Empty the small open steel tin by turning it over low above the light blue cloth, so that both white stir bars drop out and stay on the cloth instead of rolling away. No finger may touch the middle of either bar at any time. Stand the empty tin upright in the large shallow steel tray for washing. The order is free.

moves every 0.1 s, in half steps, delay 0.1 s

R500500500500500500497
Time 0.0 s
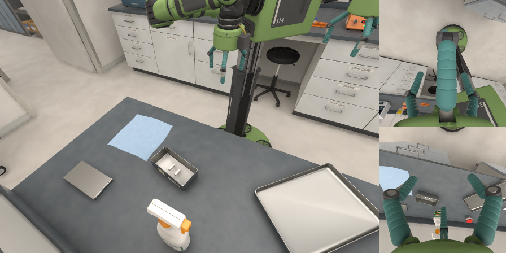C546 R524580386500600500596500527102e471543427 L612563386500600500404500473102e673516420

R498502499500504500500
R493506496502508501500
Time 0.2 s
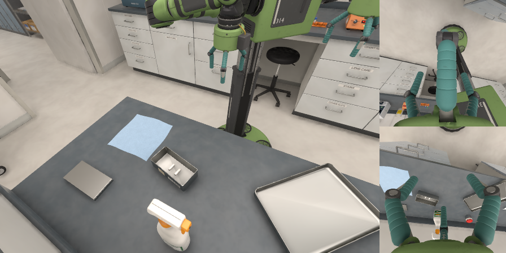C546 R524580386500600500596500527099e471543427 L612563386500600500404500473102e673516420

R486514493504518501500
R477522487509530501494
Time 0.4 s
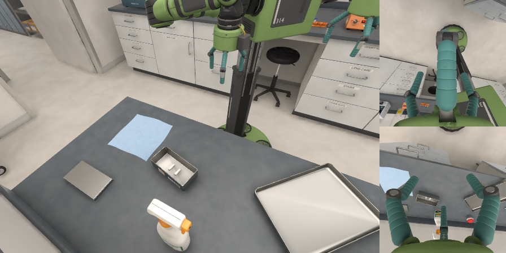C546 R523581385500600501597500524099e471543427 L612563386500600500404500473102e673516420

R471530483511542502500
R466534479513548502495
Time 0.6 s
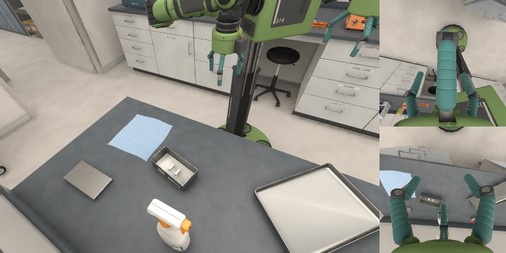C546 R521582384500600503599500517093e471543427 L612563386500600500404500473102e673516420

R464536478513552502500
R462536477514552500493
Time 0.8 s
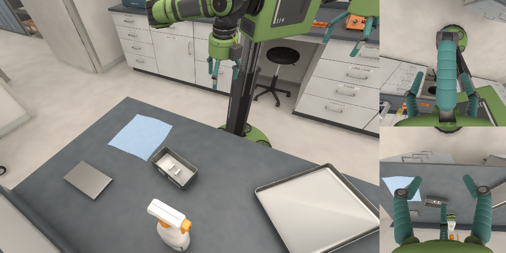C546 R519585383500600506600500504088e471544427 L612563386500600500404500473102e673516420

R465536477516552498500
R465534477514552497492
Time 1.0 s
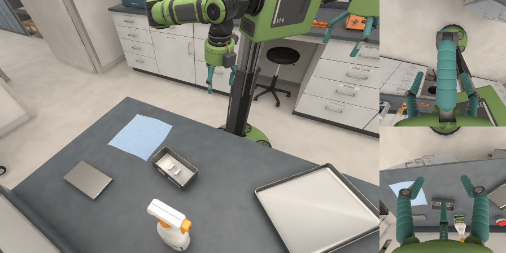C546 R516587381501599510600500490081e471544427 L612563386500600500404500473102e673516420

R465534477514552497500
R465534477512552496491
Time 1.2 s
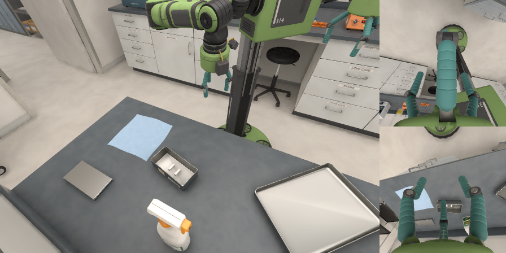C546 R513590379504599514597500477072e471544427 L612563386500600500404500473102e673516420

R465534477513552494500
R466534475514552493492
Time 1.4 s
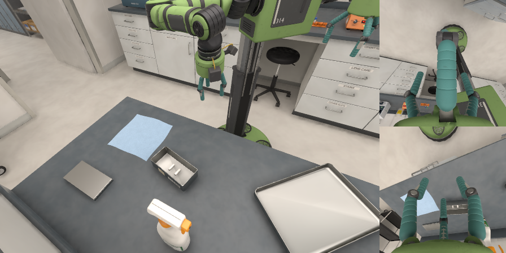C546 R511593377507598517593500463063e471545427 L612563386500600500404500473102e673516420

R467532473514552493500
R467532473513552492492
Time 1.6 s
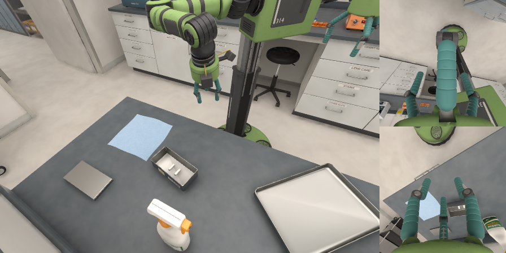C546 R508596375513597520585500448056e471545427 L612563386500600500404500473102e673516420

R467532473513552492500
R467532473512552489492
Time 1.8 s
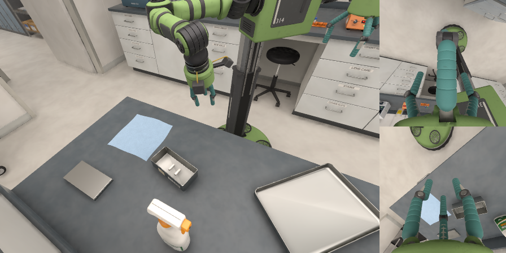C546 R505598373518596521577500436047e471546426 L612563386500600500404500473102e673516420

R469532474511552488500
R470530473509552487494
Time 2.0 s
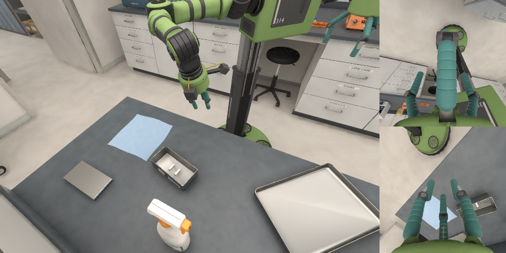C546 R503601371524595522568500426039e471546426 L612563386500600500404500473102e673516420

R470530473509552487500
R468530472509552487495
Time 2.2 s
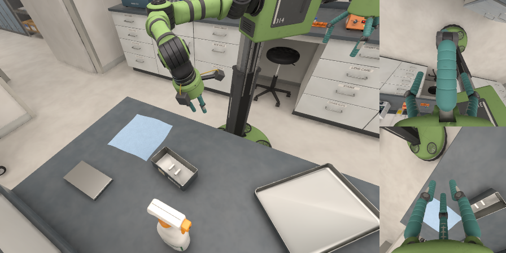C546 R501603369528594521560500420033e471547426 L612563386500600500404500473102e673516420

R470530470508552484500
R470530470508552484500
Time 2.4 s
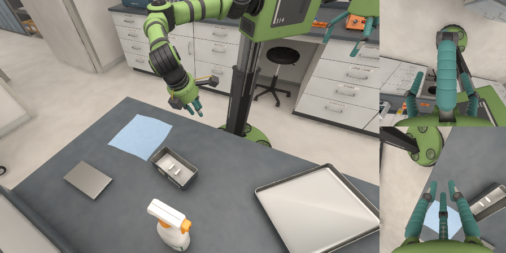C546 R499605367535592519548500412028e471547426 L612563386500600500404500473102e673516420

R471528468507552483497
R470528470504552483496
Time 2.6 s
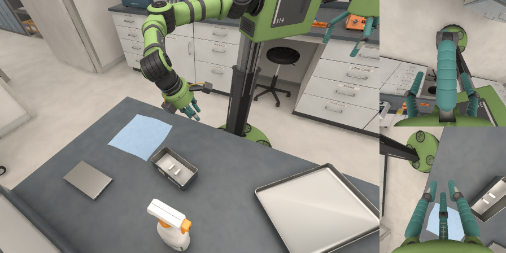C546 R496607365541590516535500406025e471548425 L612563386500600500404500473102e673516420

R470528470502552482500
R469526467502552482500
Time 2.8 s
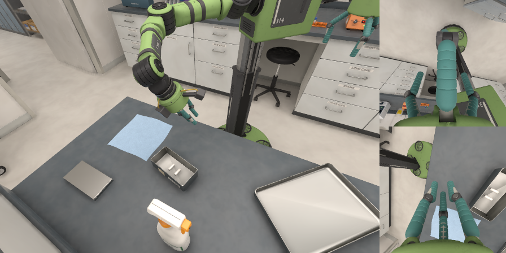C546 R494609362547587511522500402024e471549425 L612563386500600500404500473102e673516420

R469526467501552481500
R469526467501550481500
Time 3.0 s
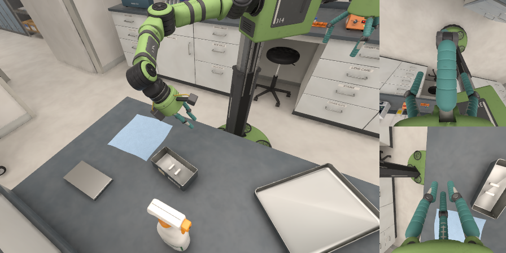C546 R491612359554584503505500400024e471549425 L612563386500600500404500473102e673516420

R469526467498550482500
R470526466496550481500
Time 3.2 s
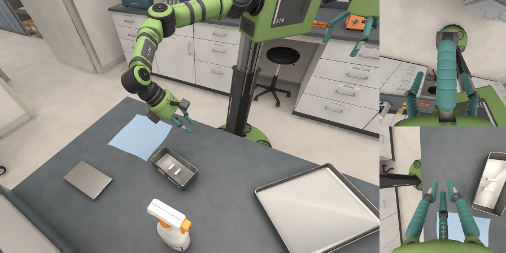C546 R490613358557582497495500400024e471550425 L612563386500600500404500473102e673516420

R470526466495552482500
R468524464493552481500
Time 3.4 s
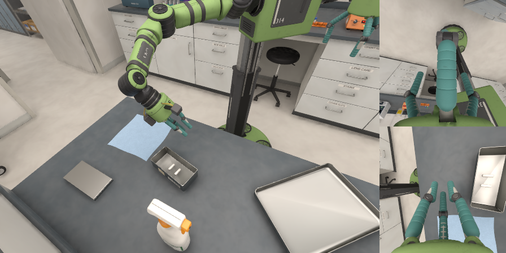C546 R487615355560579489482500402024e471550426 L612563386500600500404500473102e673516420

R468524464493552481500
R468522464492552480500
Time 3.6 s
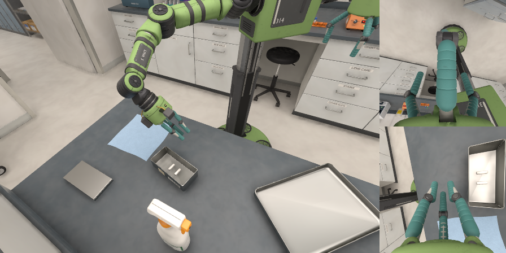C546 R485618352562575477465500406024e471551426 L612563386500600500404500473102e673516420

R470522466491550482500
R469522467489548483500
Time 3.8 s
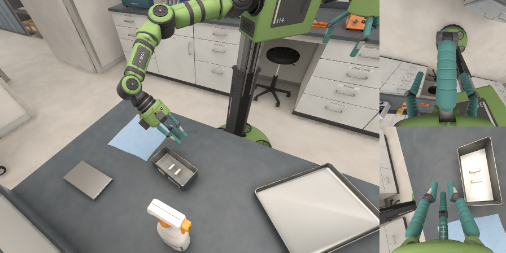C546 R482619349562571467453500412024e471551427 L612563386500600500404500473102e673516420

R473520472490542486500
R478516478492532490500
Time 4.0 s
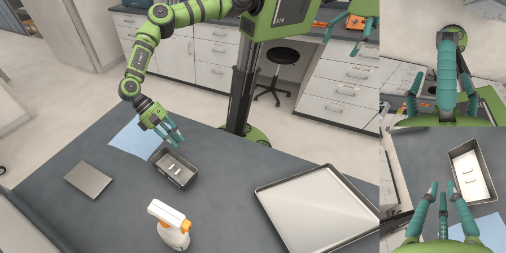C546 R481621347561568460445500416024e471551427 L612563386500600500404500473102e673516420

R486510486494520494500
R494504491498512496500
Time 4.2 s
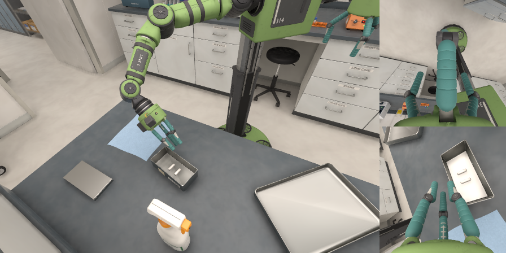C546 R479622345559565452437500422024e470551428 L612563386500600500404500473102e673516420

R498502496
hold
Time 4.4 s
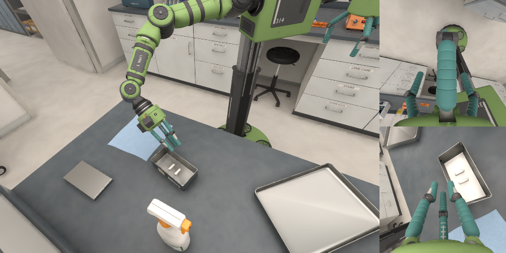C546 R478622345559564451436500424024e470551428 L612563386500600500404500473102e673516420

hold
hold
R495504497
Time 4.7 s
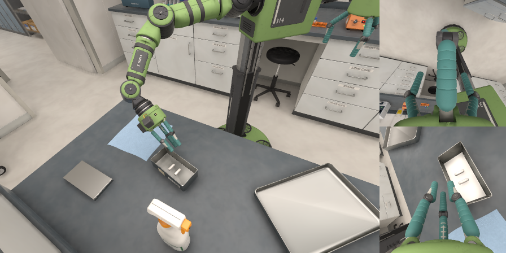C546 R478622345558564450435500424024e470551428 L612563386500600500404500473102e673516420

R492512494500502500500
R496530492
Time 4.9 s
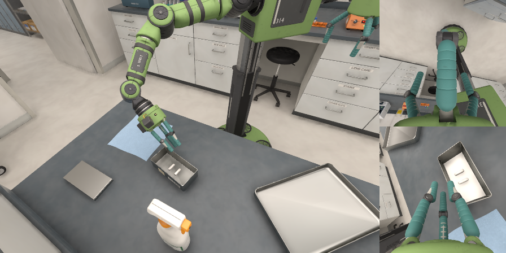C546 R478623344558564450435500424024e471552428 L612563386500600500404500473102e673516420

R502548489
R507556490
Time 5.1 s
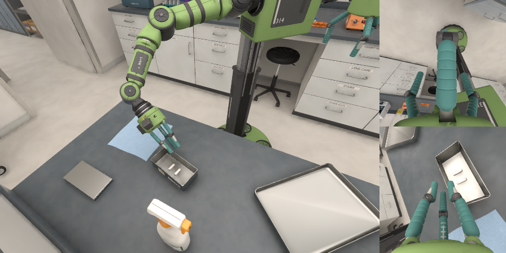C546 R478625344558564450434500425024e471553427 L612563386500600500404500473102e673516420

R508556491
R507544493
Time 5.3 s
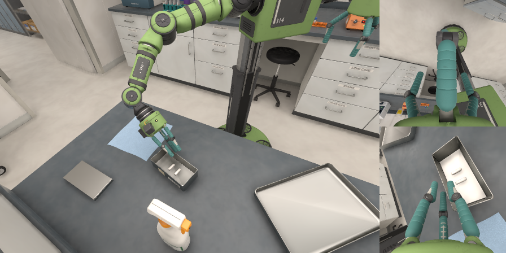C546 R478630343558564450434501425024e473558425 L612563386500600500404500473102e673516420

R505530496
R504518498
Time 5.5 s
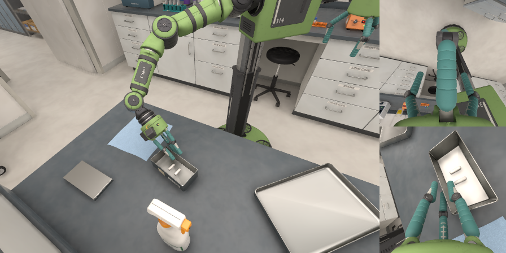C546 R479633342558564450434501425024e474560424 L612563386500600500404500473102e673516420

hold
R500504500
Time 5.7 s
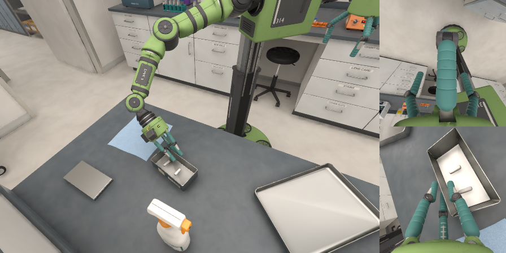C546 R479634342558564450434501425024e474561424 L612563386500600500404500473102e673516420

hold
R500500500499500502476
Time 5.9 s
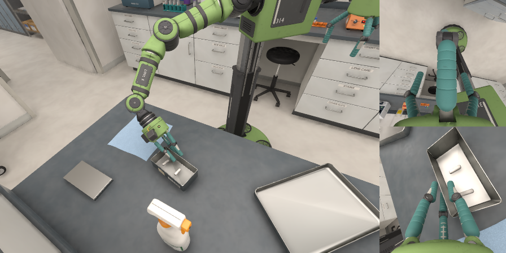C546 R479634342558564450434500425024e474561424 L612563386500600500404500473102e673516420

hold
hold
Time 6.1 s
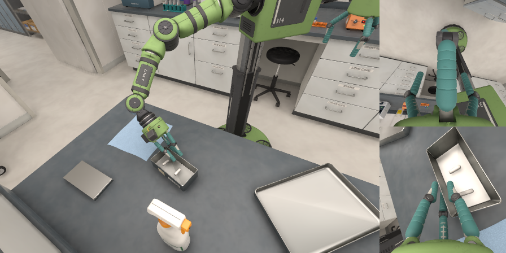C546 R479634342558564450434500425015e474561424 L612563386500600500404500473102e673516420

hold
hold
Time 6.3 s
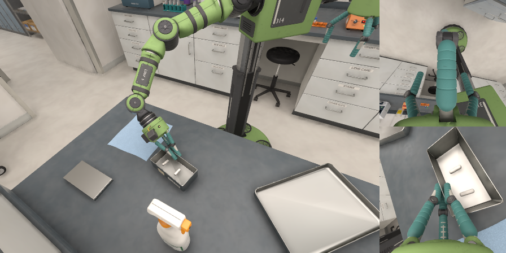C546 R479634342558564450434500425008e474561424 L612563386500600500404500473102e673516420

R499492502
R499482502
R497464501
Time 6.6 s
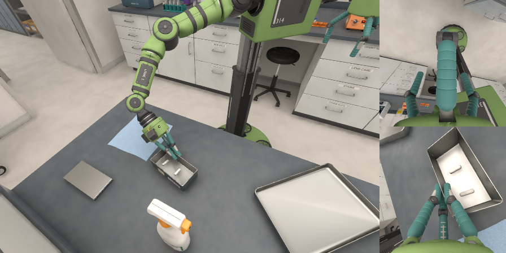C546 R479634342558564450434500425007e474560424 L612563386500600500404500473102e673516420

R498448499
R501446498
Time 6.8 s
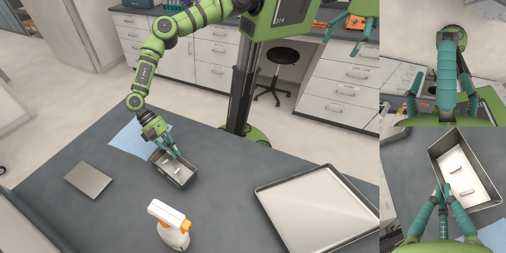C546 R479633342557565450434500425007e473559425 L612564386500600500404500473102e673516420

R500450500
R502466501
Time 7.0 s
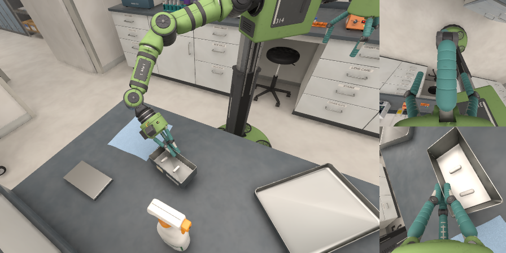C546 R479627342557565450434500425007e472555426 L612563386500600500404500473102e672516420

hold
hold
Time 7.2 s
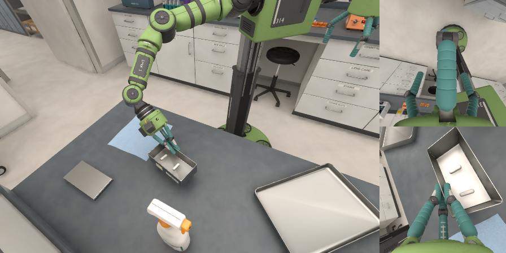C546 R479625342557565450434500425007e471554427 L612563386500600500404500473102e672516420

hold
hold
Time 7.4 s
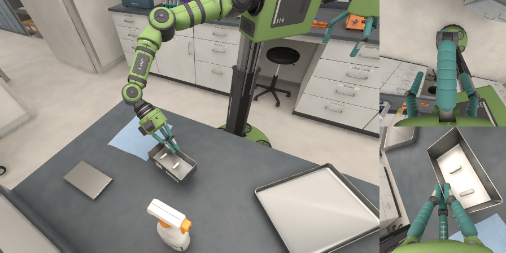C546 R479624342558565450434500425007e471553427 L612563386500600500404500473102e672516420

R494494501503500502500
R487488501507498507500
R474476502516496516500
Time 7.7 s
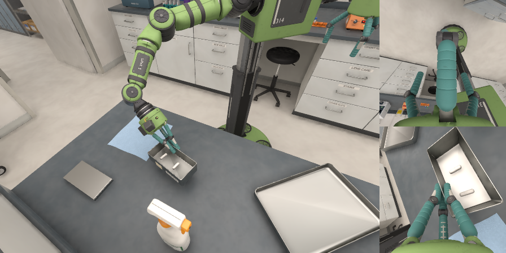C546 R479624342558565450434500425007e471553427 L612563386500600500404500473102e672516420

R462466506525494524500
R450456510530494530500
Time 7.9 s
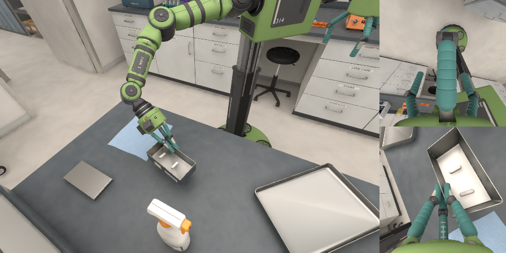C546 R478623343556568453435501424007e471553427 L612563386500600500404500473102e672516420

R441454513533492537500
R436454517534490539500
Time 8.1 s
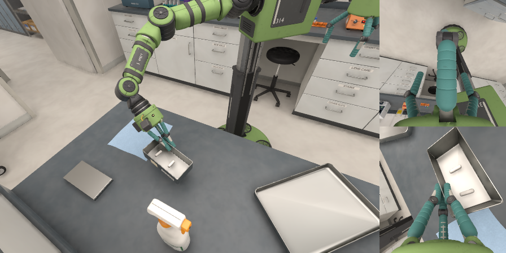C546 R473619343550577461437502423007e472551425 L612563386500600500404500473102e673516420

R431456521534488539500
R427458526533488541500
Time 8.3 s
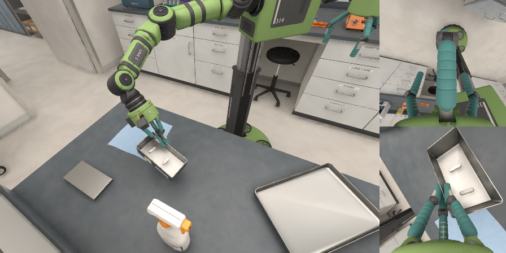C546 R470616344545583468438503421007e472551424 L612563386500600500404500473102e673516420

R427462530533488541500
R427466538530486542500
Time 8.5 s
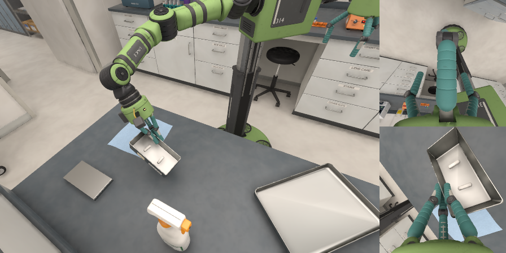C546 R464613346537590477441504420007e473552422 L612563386500600500404500473102e673516420

R427470540529484543500
R427474548526482544500
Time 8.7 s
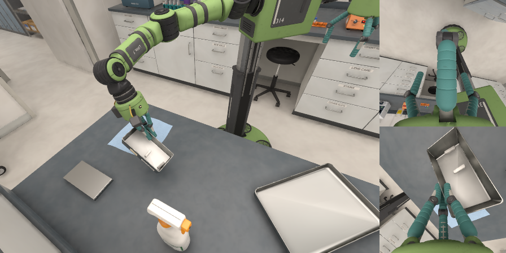C546 R459611348527595486443504418007e475551419 L612563386500600500404500473102e673516420

R426478554526480544500
R424484560525480546500
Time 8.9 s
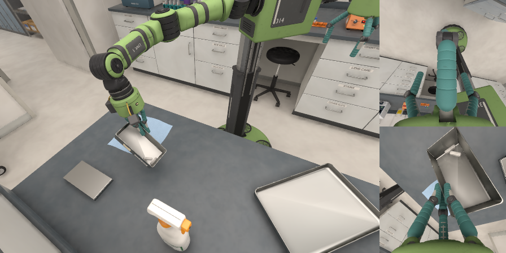C546 R452608352514599496447504415007e475550418 L612563386500600500404500473102e672516420

R422488566523480544500
R425494573520480545500
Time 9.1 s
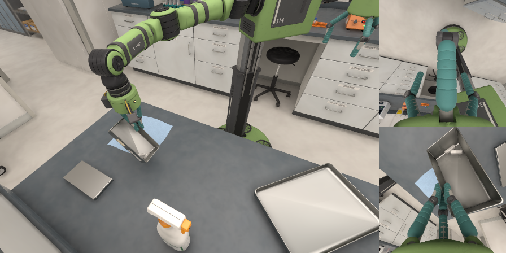C546 R446607357502600503451504413007e474549420 L612563386500600500404500473102e672516420

R425498580519480547500
R426502585519480547500
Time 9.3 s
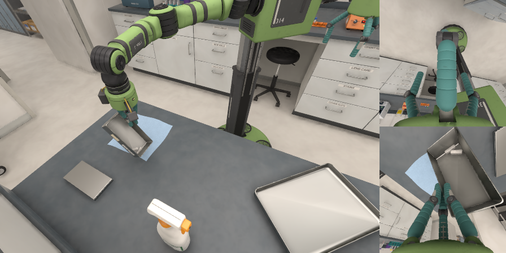C546 R442607361493599507454503411007e473549421 L612564386500600500404500473102e672516420

R428508589519480547500
R433516593517482547500e477466574 Le498500499
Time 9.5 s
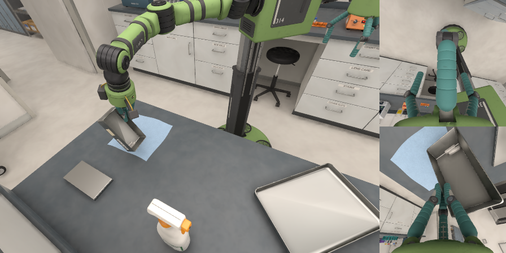C546 R436607367480597511459502409007e471546427 L612563386500600500404500473102e673516420

R440522590515482546500
R459530576512482547500
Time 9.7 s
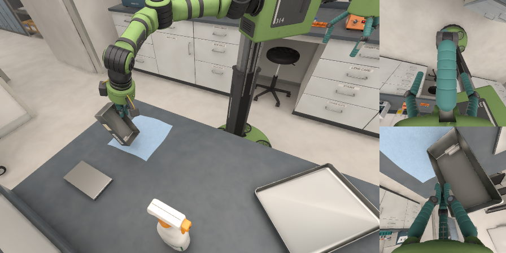C546 R430608374467593515463502407007e469544432 L612563386500600500404500473102e673516420

R480534559512482547500
R504530534511482548500
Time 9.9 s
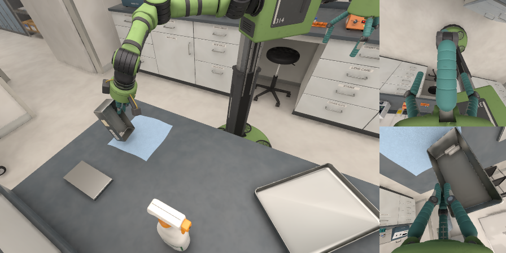C546 R426610381455588516467501405007e467541437 L612563386500600500404500473102e673516420

R521522512511484548500
R532512499508484546500
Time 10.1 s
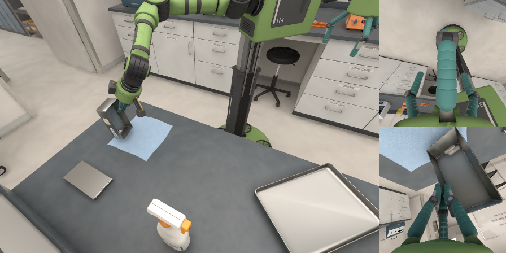C546 R425613385440579516473500404007e467540439 L612563386500600500404500473102e673516420

R535508494507486543500
R535504494505488542500
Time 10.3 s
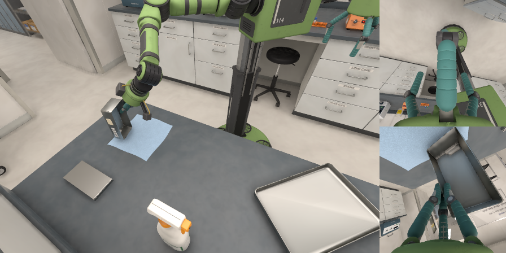C546 R428614385430570516477499403007e467541437 L612564386500600500404500473102e672516420

R534504496504490541500
R533504498504490541500
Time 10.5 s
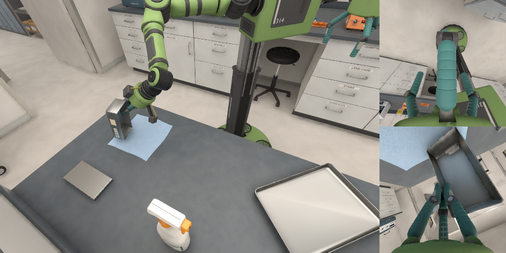C546 R430615384423562514481498402007e468543435 L612563386500600500404500473102e672516420

R533506498504490541500
R532506499504490541500
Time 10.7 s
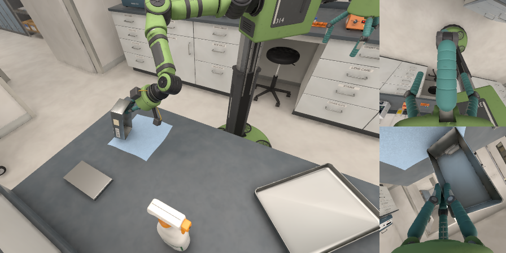C546 R433615384416553513483497401007e469546433 L612563386500600500404500473102e672516420

R533506501501492542500
R532506502501492542500
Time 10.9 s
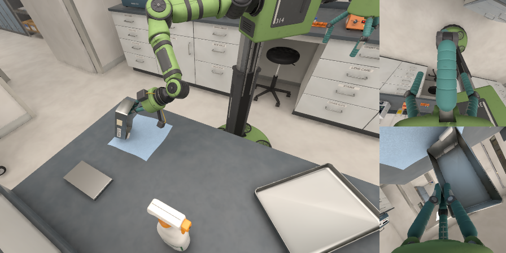C546 R435616384412546511486497401007e469547431 L612563386500600500404500473102e672516420

R532508502502494544500
R532502502502494544500
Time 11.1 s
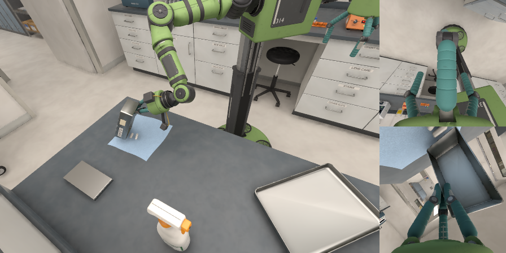C546 R437616384407536509488496401007e470551429 L612563386500600500404500473102e673516420

R531498501501496542500
R525492502499496533500
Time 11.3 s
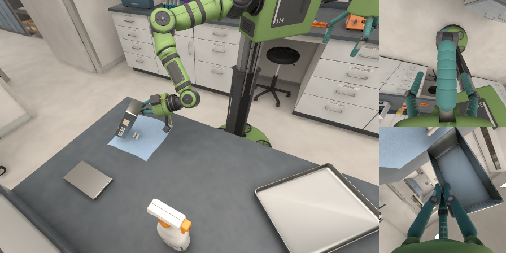C546 R440617384403522508491495401007e473557424 L612563386500600500404500473102e673516420

R518490502499498523500
R511492502500498514500
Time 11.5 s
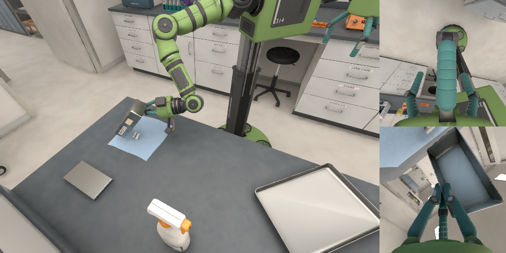C546 R442616384401513507492494400007e474559423 L612564386500600500404500473102e673516420

hold
hold
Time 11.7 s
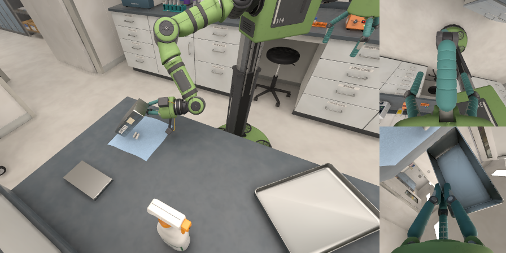C546 R443616384401510506493494400007e474560423 L612563386500600500404500473102e673516420

R500498500499500502500
hold
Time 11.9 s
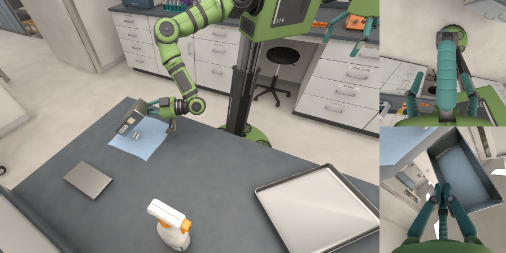C546 R443615384401509506493494400007e474560422 L612563386500600500404500473102e673516420

hold
R505496496498500496500
R514490490495498489500
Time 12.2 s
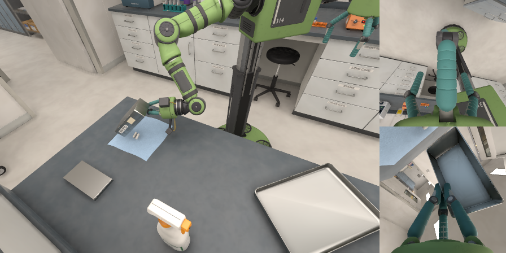C546 R443615384401509506493494400007e474560423 L612563386500600500404500473102e673516420

R527482477493496478500
R542476466491494467500
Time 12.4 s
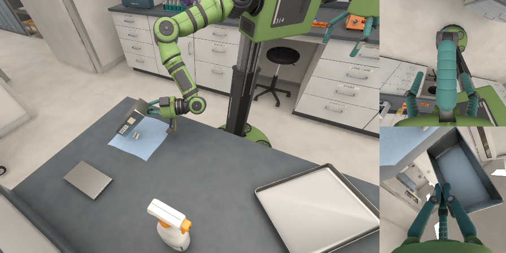C546 R444615384401512506494493400007e474560423 L612563386500600500404500473102e673516420

R555470457489494459500
R563468453485492454500
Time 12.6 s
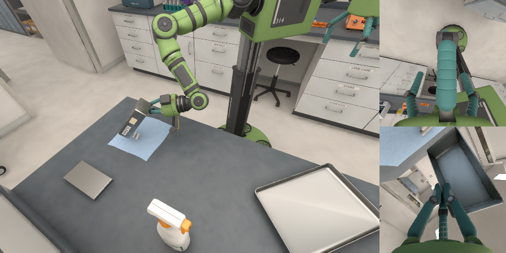C546 R447613381402521504494491401007e473557423 L612563386500600500404500473102e673516420

R568468449486492452500
R571468448487492451500
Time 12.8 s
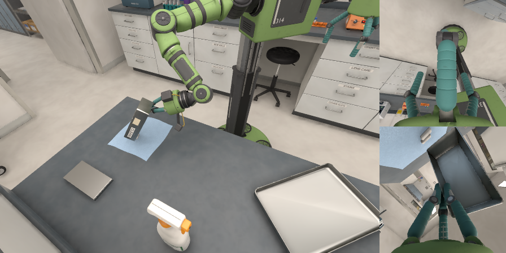C546 R452611377406533501495488401007e472554424 L612563386500600500404500473102e673516420

R576470447487492451500
R579472447488492449500
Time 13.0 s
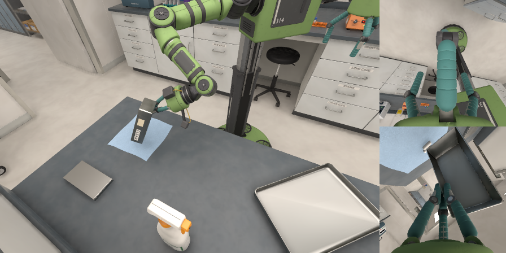C546 R458608372412548497495485401007e471551426 L612563386500600500404500473102e673516420

R586476447488492449500
R589478446490494450500
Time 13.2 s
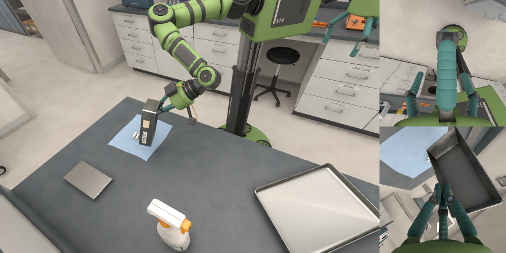C546 R463607369418557495495484401007e471550426 L612563386500600500404500473102e672516420

R596482446491496448500
R604486445493496450500
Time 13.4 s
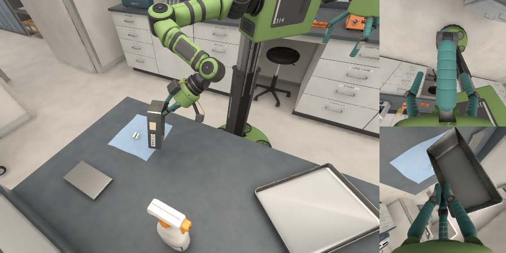C546 R472605364429570491494482402007e472550424 L612563386500600500404500473102e672516420

R613492443494498448500
R620496443494498448500
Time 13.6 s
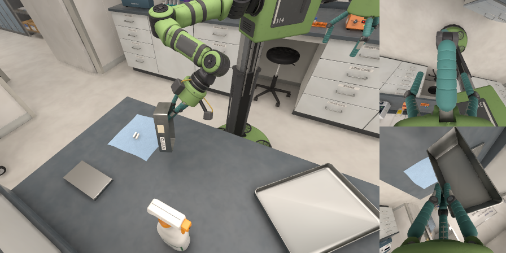C546 R480604360439579490492481402007e473550422 L612563386500600500404500473102e672516420

R627502443497500447500e530514448
R630504442497502447500e534514446
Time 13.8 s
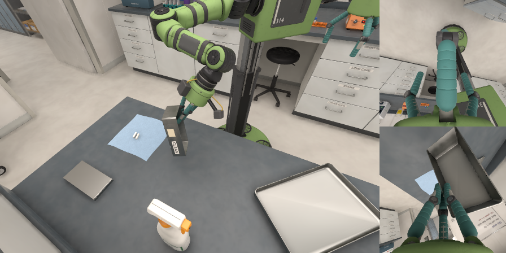C546 R487604357448585489490481402007e474551420 L612563386500600500404500473102e672516420

R634506440497502447500e538516443
R634506440495502446500e537516448
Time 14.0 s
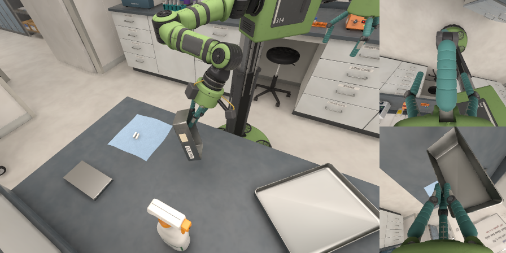C546 R499605351463592489486483402007e478553413 L612563386500600500404500473102e673516420

R633508437494502448500
R632506439494502448500
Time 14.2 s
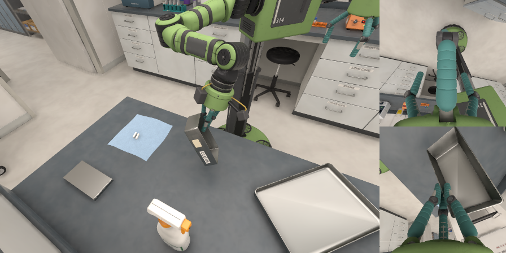C546 R507605348473596489484484403007e480554411 L612564386500600500404500473102e673516420

R630508438494502448500
R630508438495502446500
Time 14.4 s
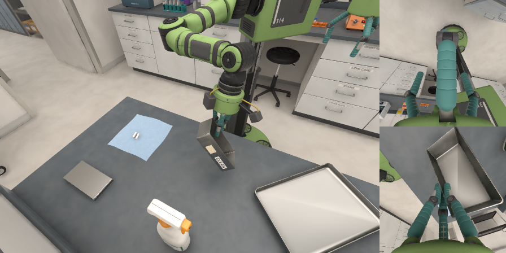C546 R520606342490599487481486403007e484556406 L612563386500600500404500473102e673516420

R632510436495502446500
R632510436494502448500
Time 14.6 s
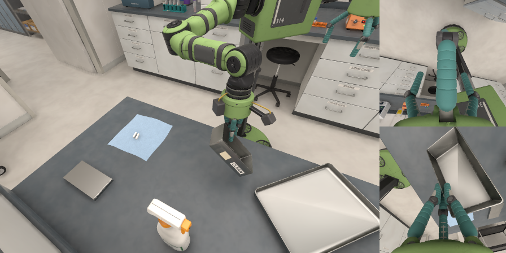C546 R530607337504599487478488403007e488558402 L612563386500600500404500473102e673516420

R630510435492502447500
R629512437492502447500
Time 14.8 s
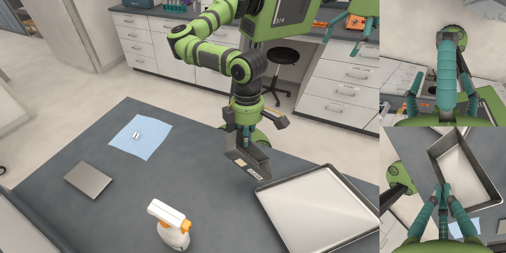C546 R537608334515598486477489403007e490559401 L612563386500600500404500473102e673516420

R626512437492502447500
R626514437492502447500
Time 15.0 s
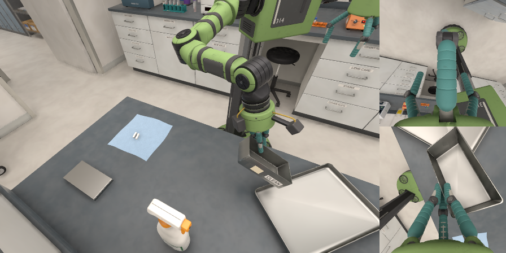C546 R547609329528595484475491404007e494562398 L612563386500600500404500473102e673516420

R623516438492502447500
R623520438491502448500
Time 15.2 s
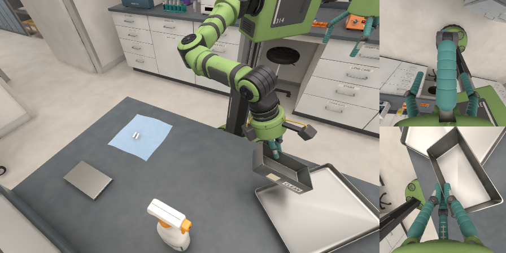C546 R559610323544588482473494404007e501566394 L612563386500600500404500473102e673516420

R620524439491502448500
R617530441493502450500
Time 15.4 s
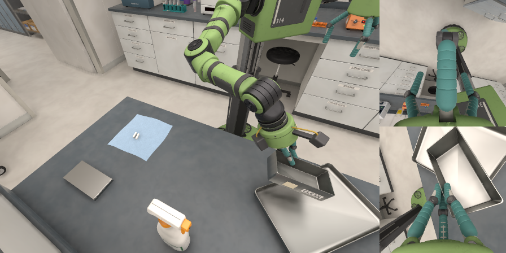C546 R569612318556581481472496404007e507570392 L612563386500600500404500473102e673516420

R602544448492502454500
R584556457494502462500
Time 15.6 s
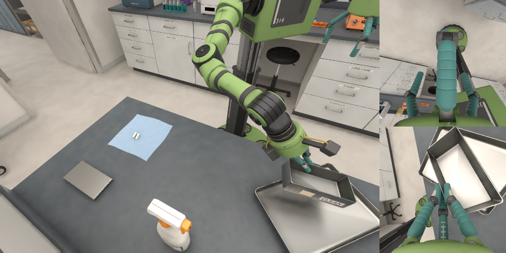C546 R575613315564574480472498404007e510571391 L612563386500600500404500473102e673516420

R554558473
R528550487496502488500
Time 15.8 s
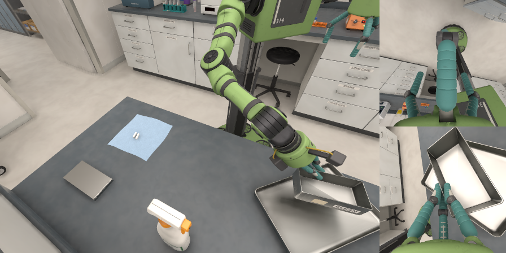C546 R582618311571567479471500404007e517575390 L612564386500600500404500473102e672516420

R509534497
hold
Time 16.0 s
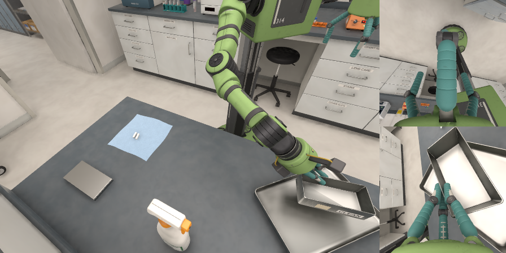C546 R584622310573565478471500404007e521577389 L612564385500600500404500473102e672516420

hold
hold
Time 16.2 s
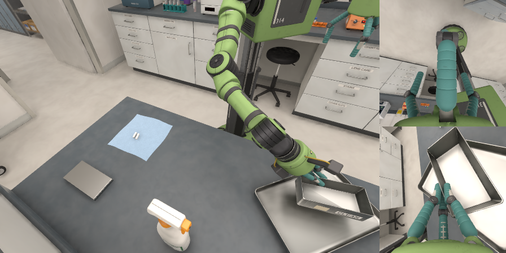C546 R584623310573564477470500404007e522578390 L612563386500600500404500473102e673516420

hold
R500510500
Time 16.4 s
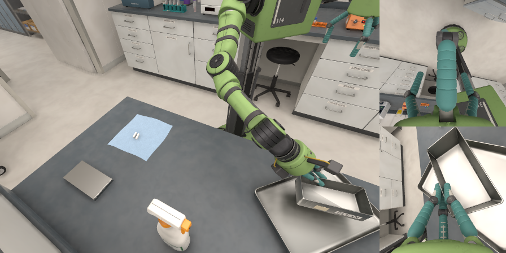C546 R584623310573565477470500404007e522578390 L612563386500600500404500473102e673516420

R500520500
R500534500
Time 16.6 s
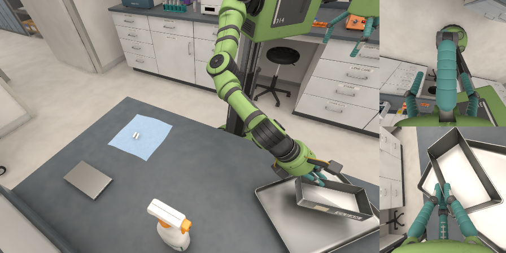C546 R584624310573565477471500404007e522578390 L612564386500600500404500473102e673516420

R500542500
R500542500
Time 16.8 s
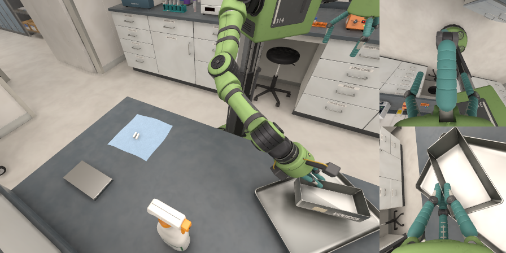C546 R584627310573565478471500404007e523579390 L612563386500600500404500473102e673516420

R500538500
R500528500
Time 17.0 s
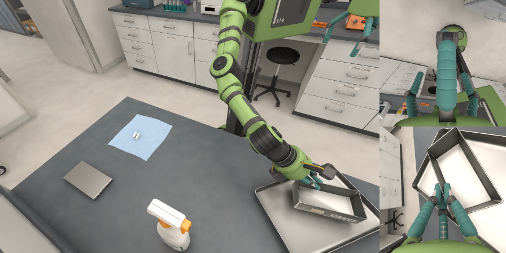C546 R584630310573565478471500404007e525580390 L612564386500600500404500473102e673516420

R498518499
hold
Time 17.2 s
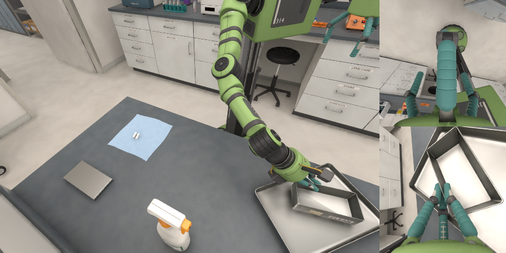C546 R584632310573565478471500404007e526581390 L612564386500600500404500473102e673516420

hold
hold
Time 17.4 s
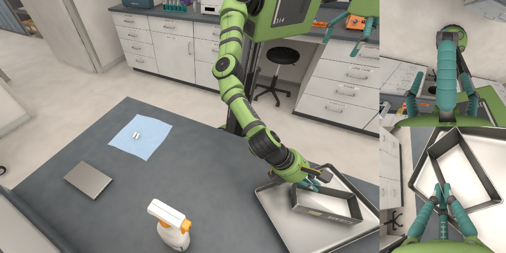C546 R584633310573564477471500404007e527581390 L612563386500600500404500473102e673516420

R499500502
hold
hold
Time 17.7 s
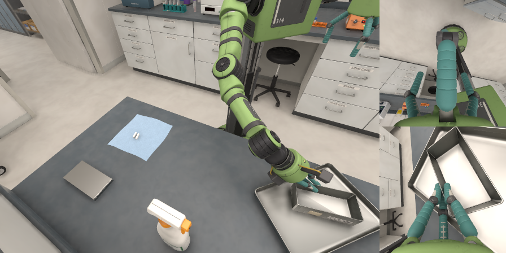C546 R584633310573564477471500404007e527581390 L612563386500600500404500473102e673516420

hold
R500500500501500498517
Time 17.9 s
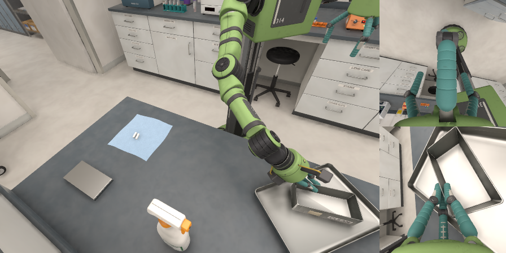C546 R584633310573564477471500404007e527581390 L612563386500600500404500473102e673516420

hold
hold
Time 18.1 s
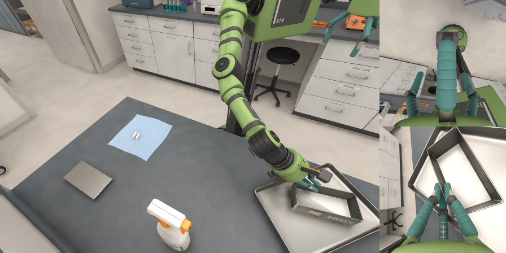C546 R584633310573564477471500404024e527581390 L612563386500600500404500473102e673516420

hold
R500498500
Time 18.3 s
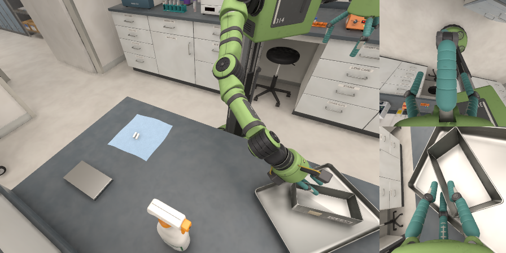C546 R584633310574564478471500404024e527581390 L612563386500600500404500473102e673516420

R497488501
R494474501
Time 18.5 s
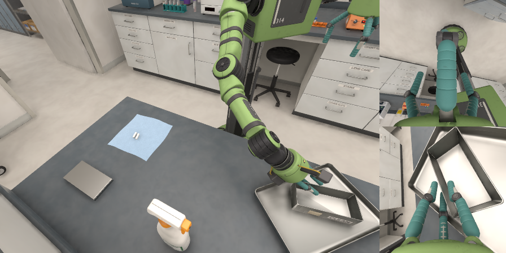C546 R584633310574564478471500404024e527581390 L612563386500600500404500473102e673516420

R485448504
R478422507500500500517
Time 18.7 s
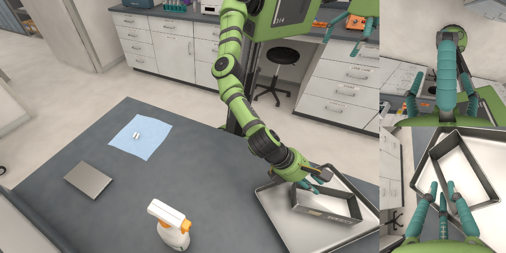C546 R584631310573564478471500404024e526581390 L612563386500600500404500473102e673516420

R466402511
R458396515500500500536
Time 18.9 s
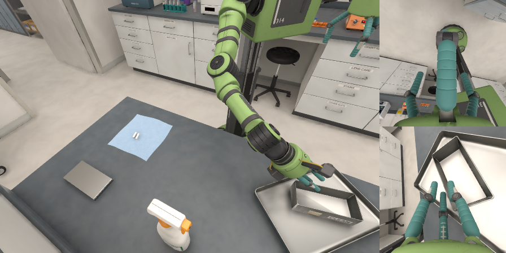C546 R581623311573564477470500405037e520579390 L612563386500600500404500473102e673516420

R453400517
R453412517
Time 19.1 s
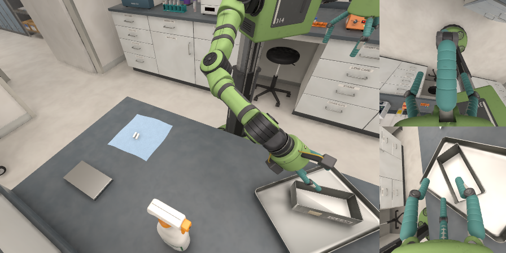C546 R579617312573564477470500405061e517577391 L612563386500600500404500473102e673516420

R462432513
R472454510
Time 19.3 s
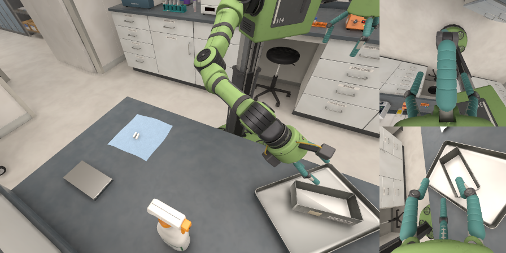C546 R575610313573564477470500405061e512575392 L612563386500600500404500473102e673516420

R484474506
hold
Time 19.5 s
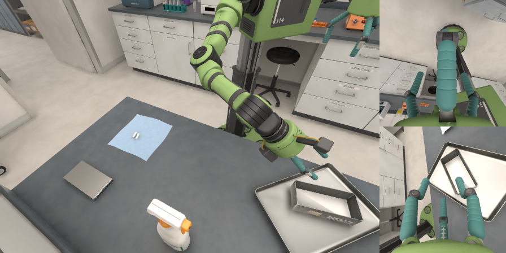C546 R573606314573564477470500405061e508573393 L612563386500600500404500473102e673516420

hold
hold
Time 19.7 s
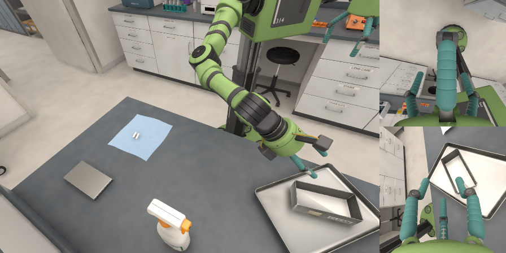C546 R572606314573564477470500404061e508573393 L612563386500600500404500473102e673516420

hold
hold
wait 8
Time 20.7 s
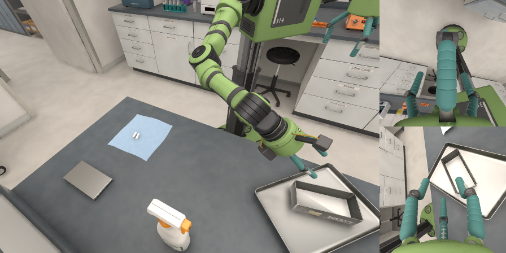C546 R572606314573564477470500404061e508573393 L612563386500600500404500473102e673516420

hold
hold
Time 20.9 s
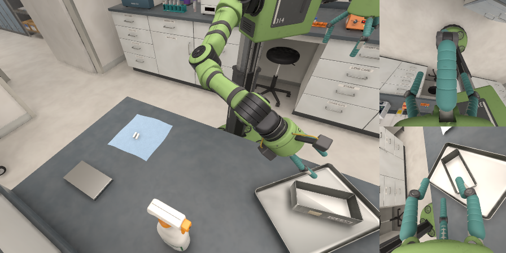C546 R572606314573564477470500404061e508573393 L612563386500600500404500473102e673516420

hold
hold
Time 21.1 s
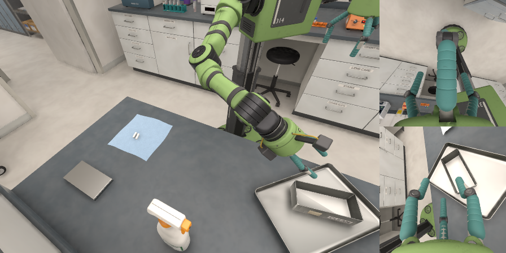C546 R572606314573564477470500404061e508573393 L612563386500600500404500473102e673516420

done
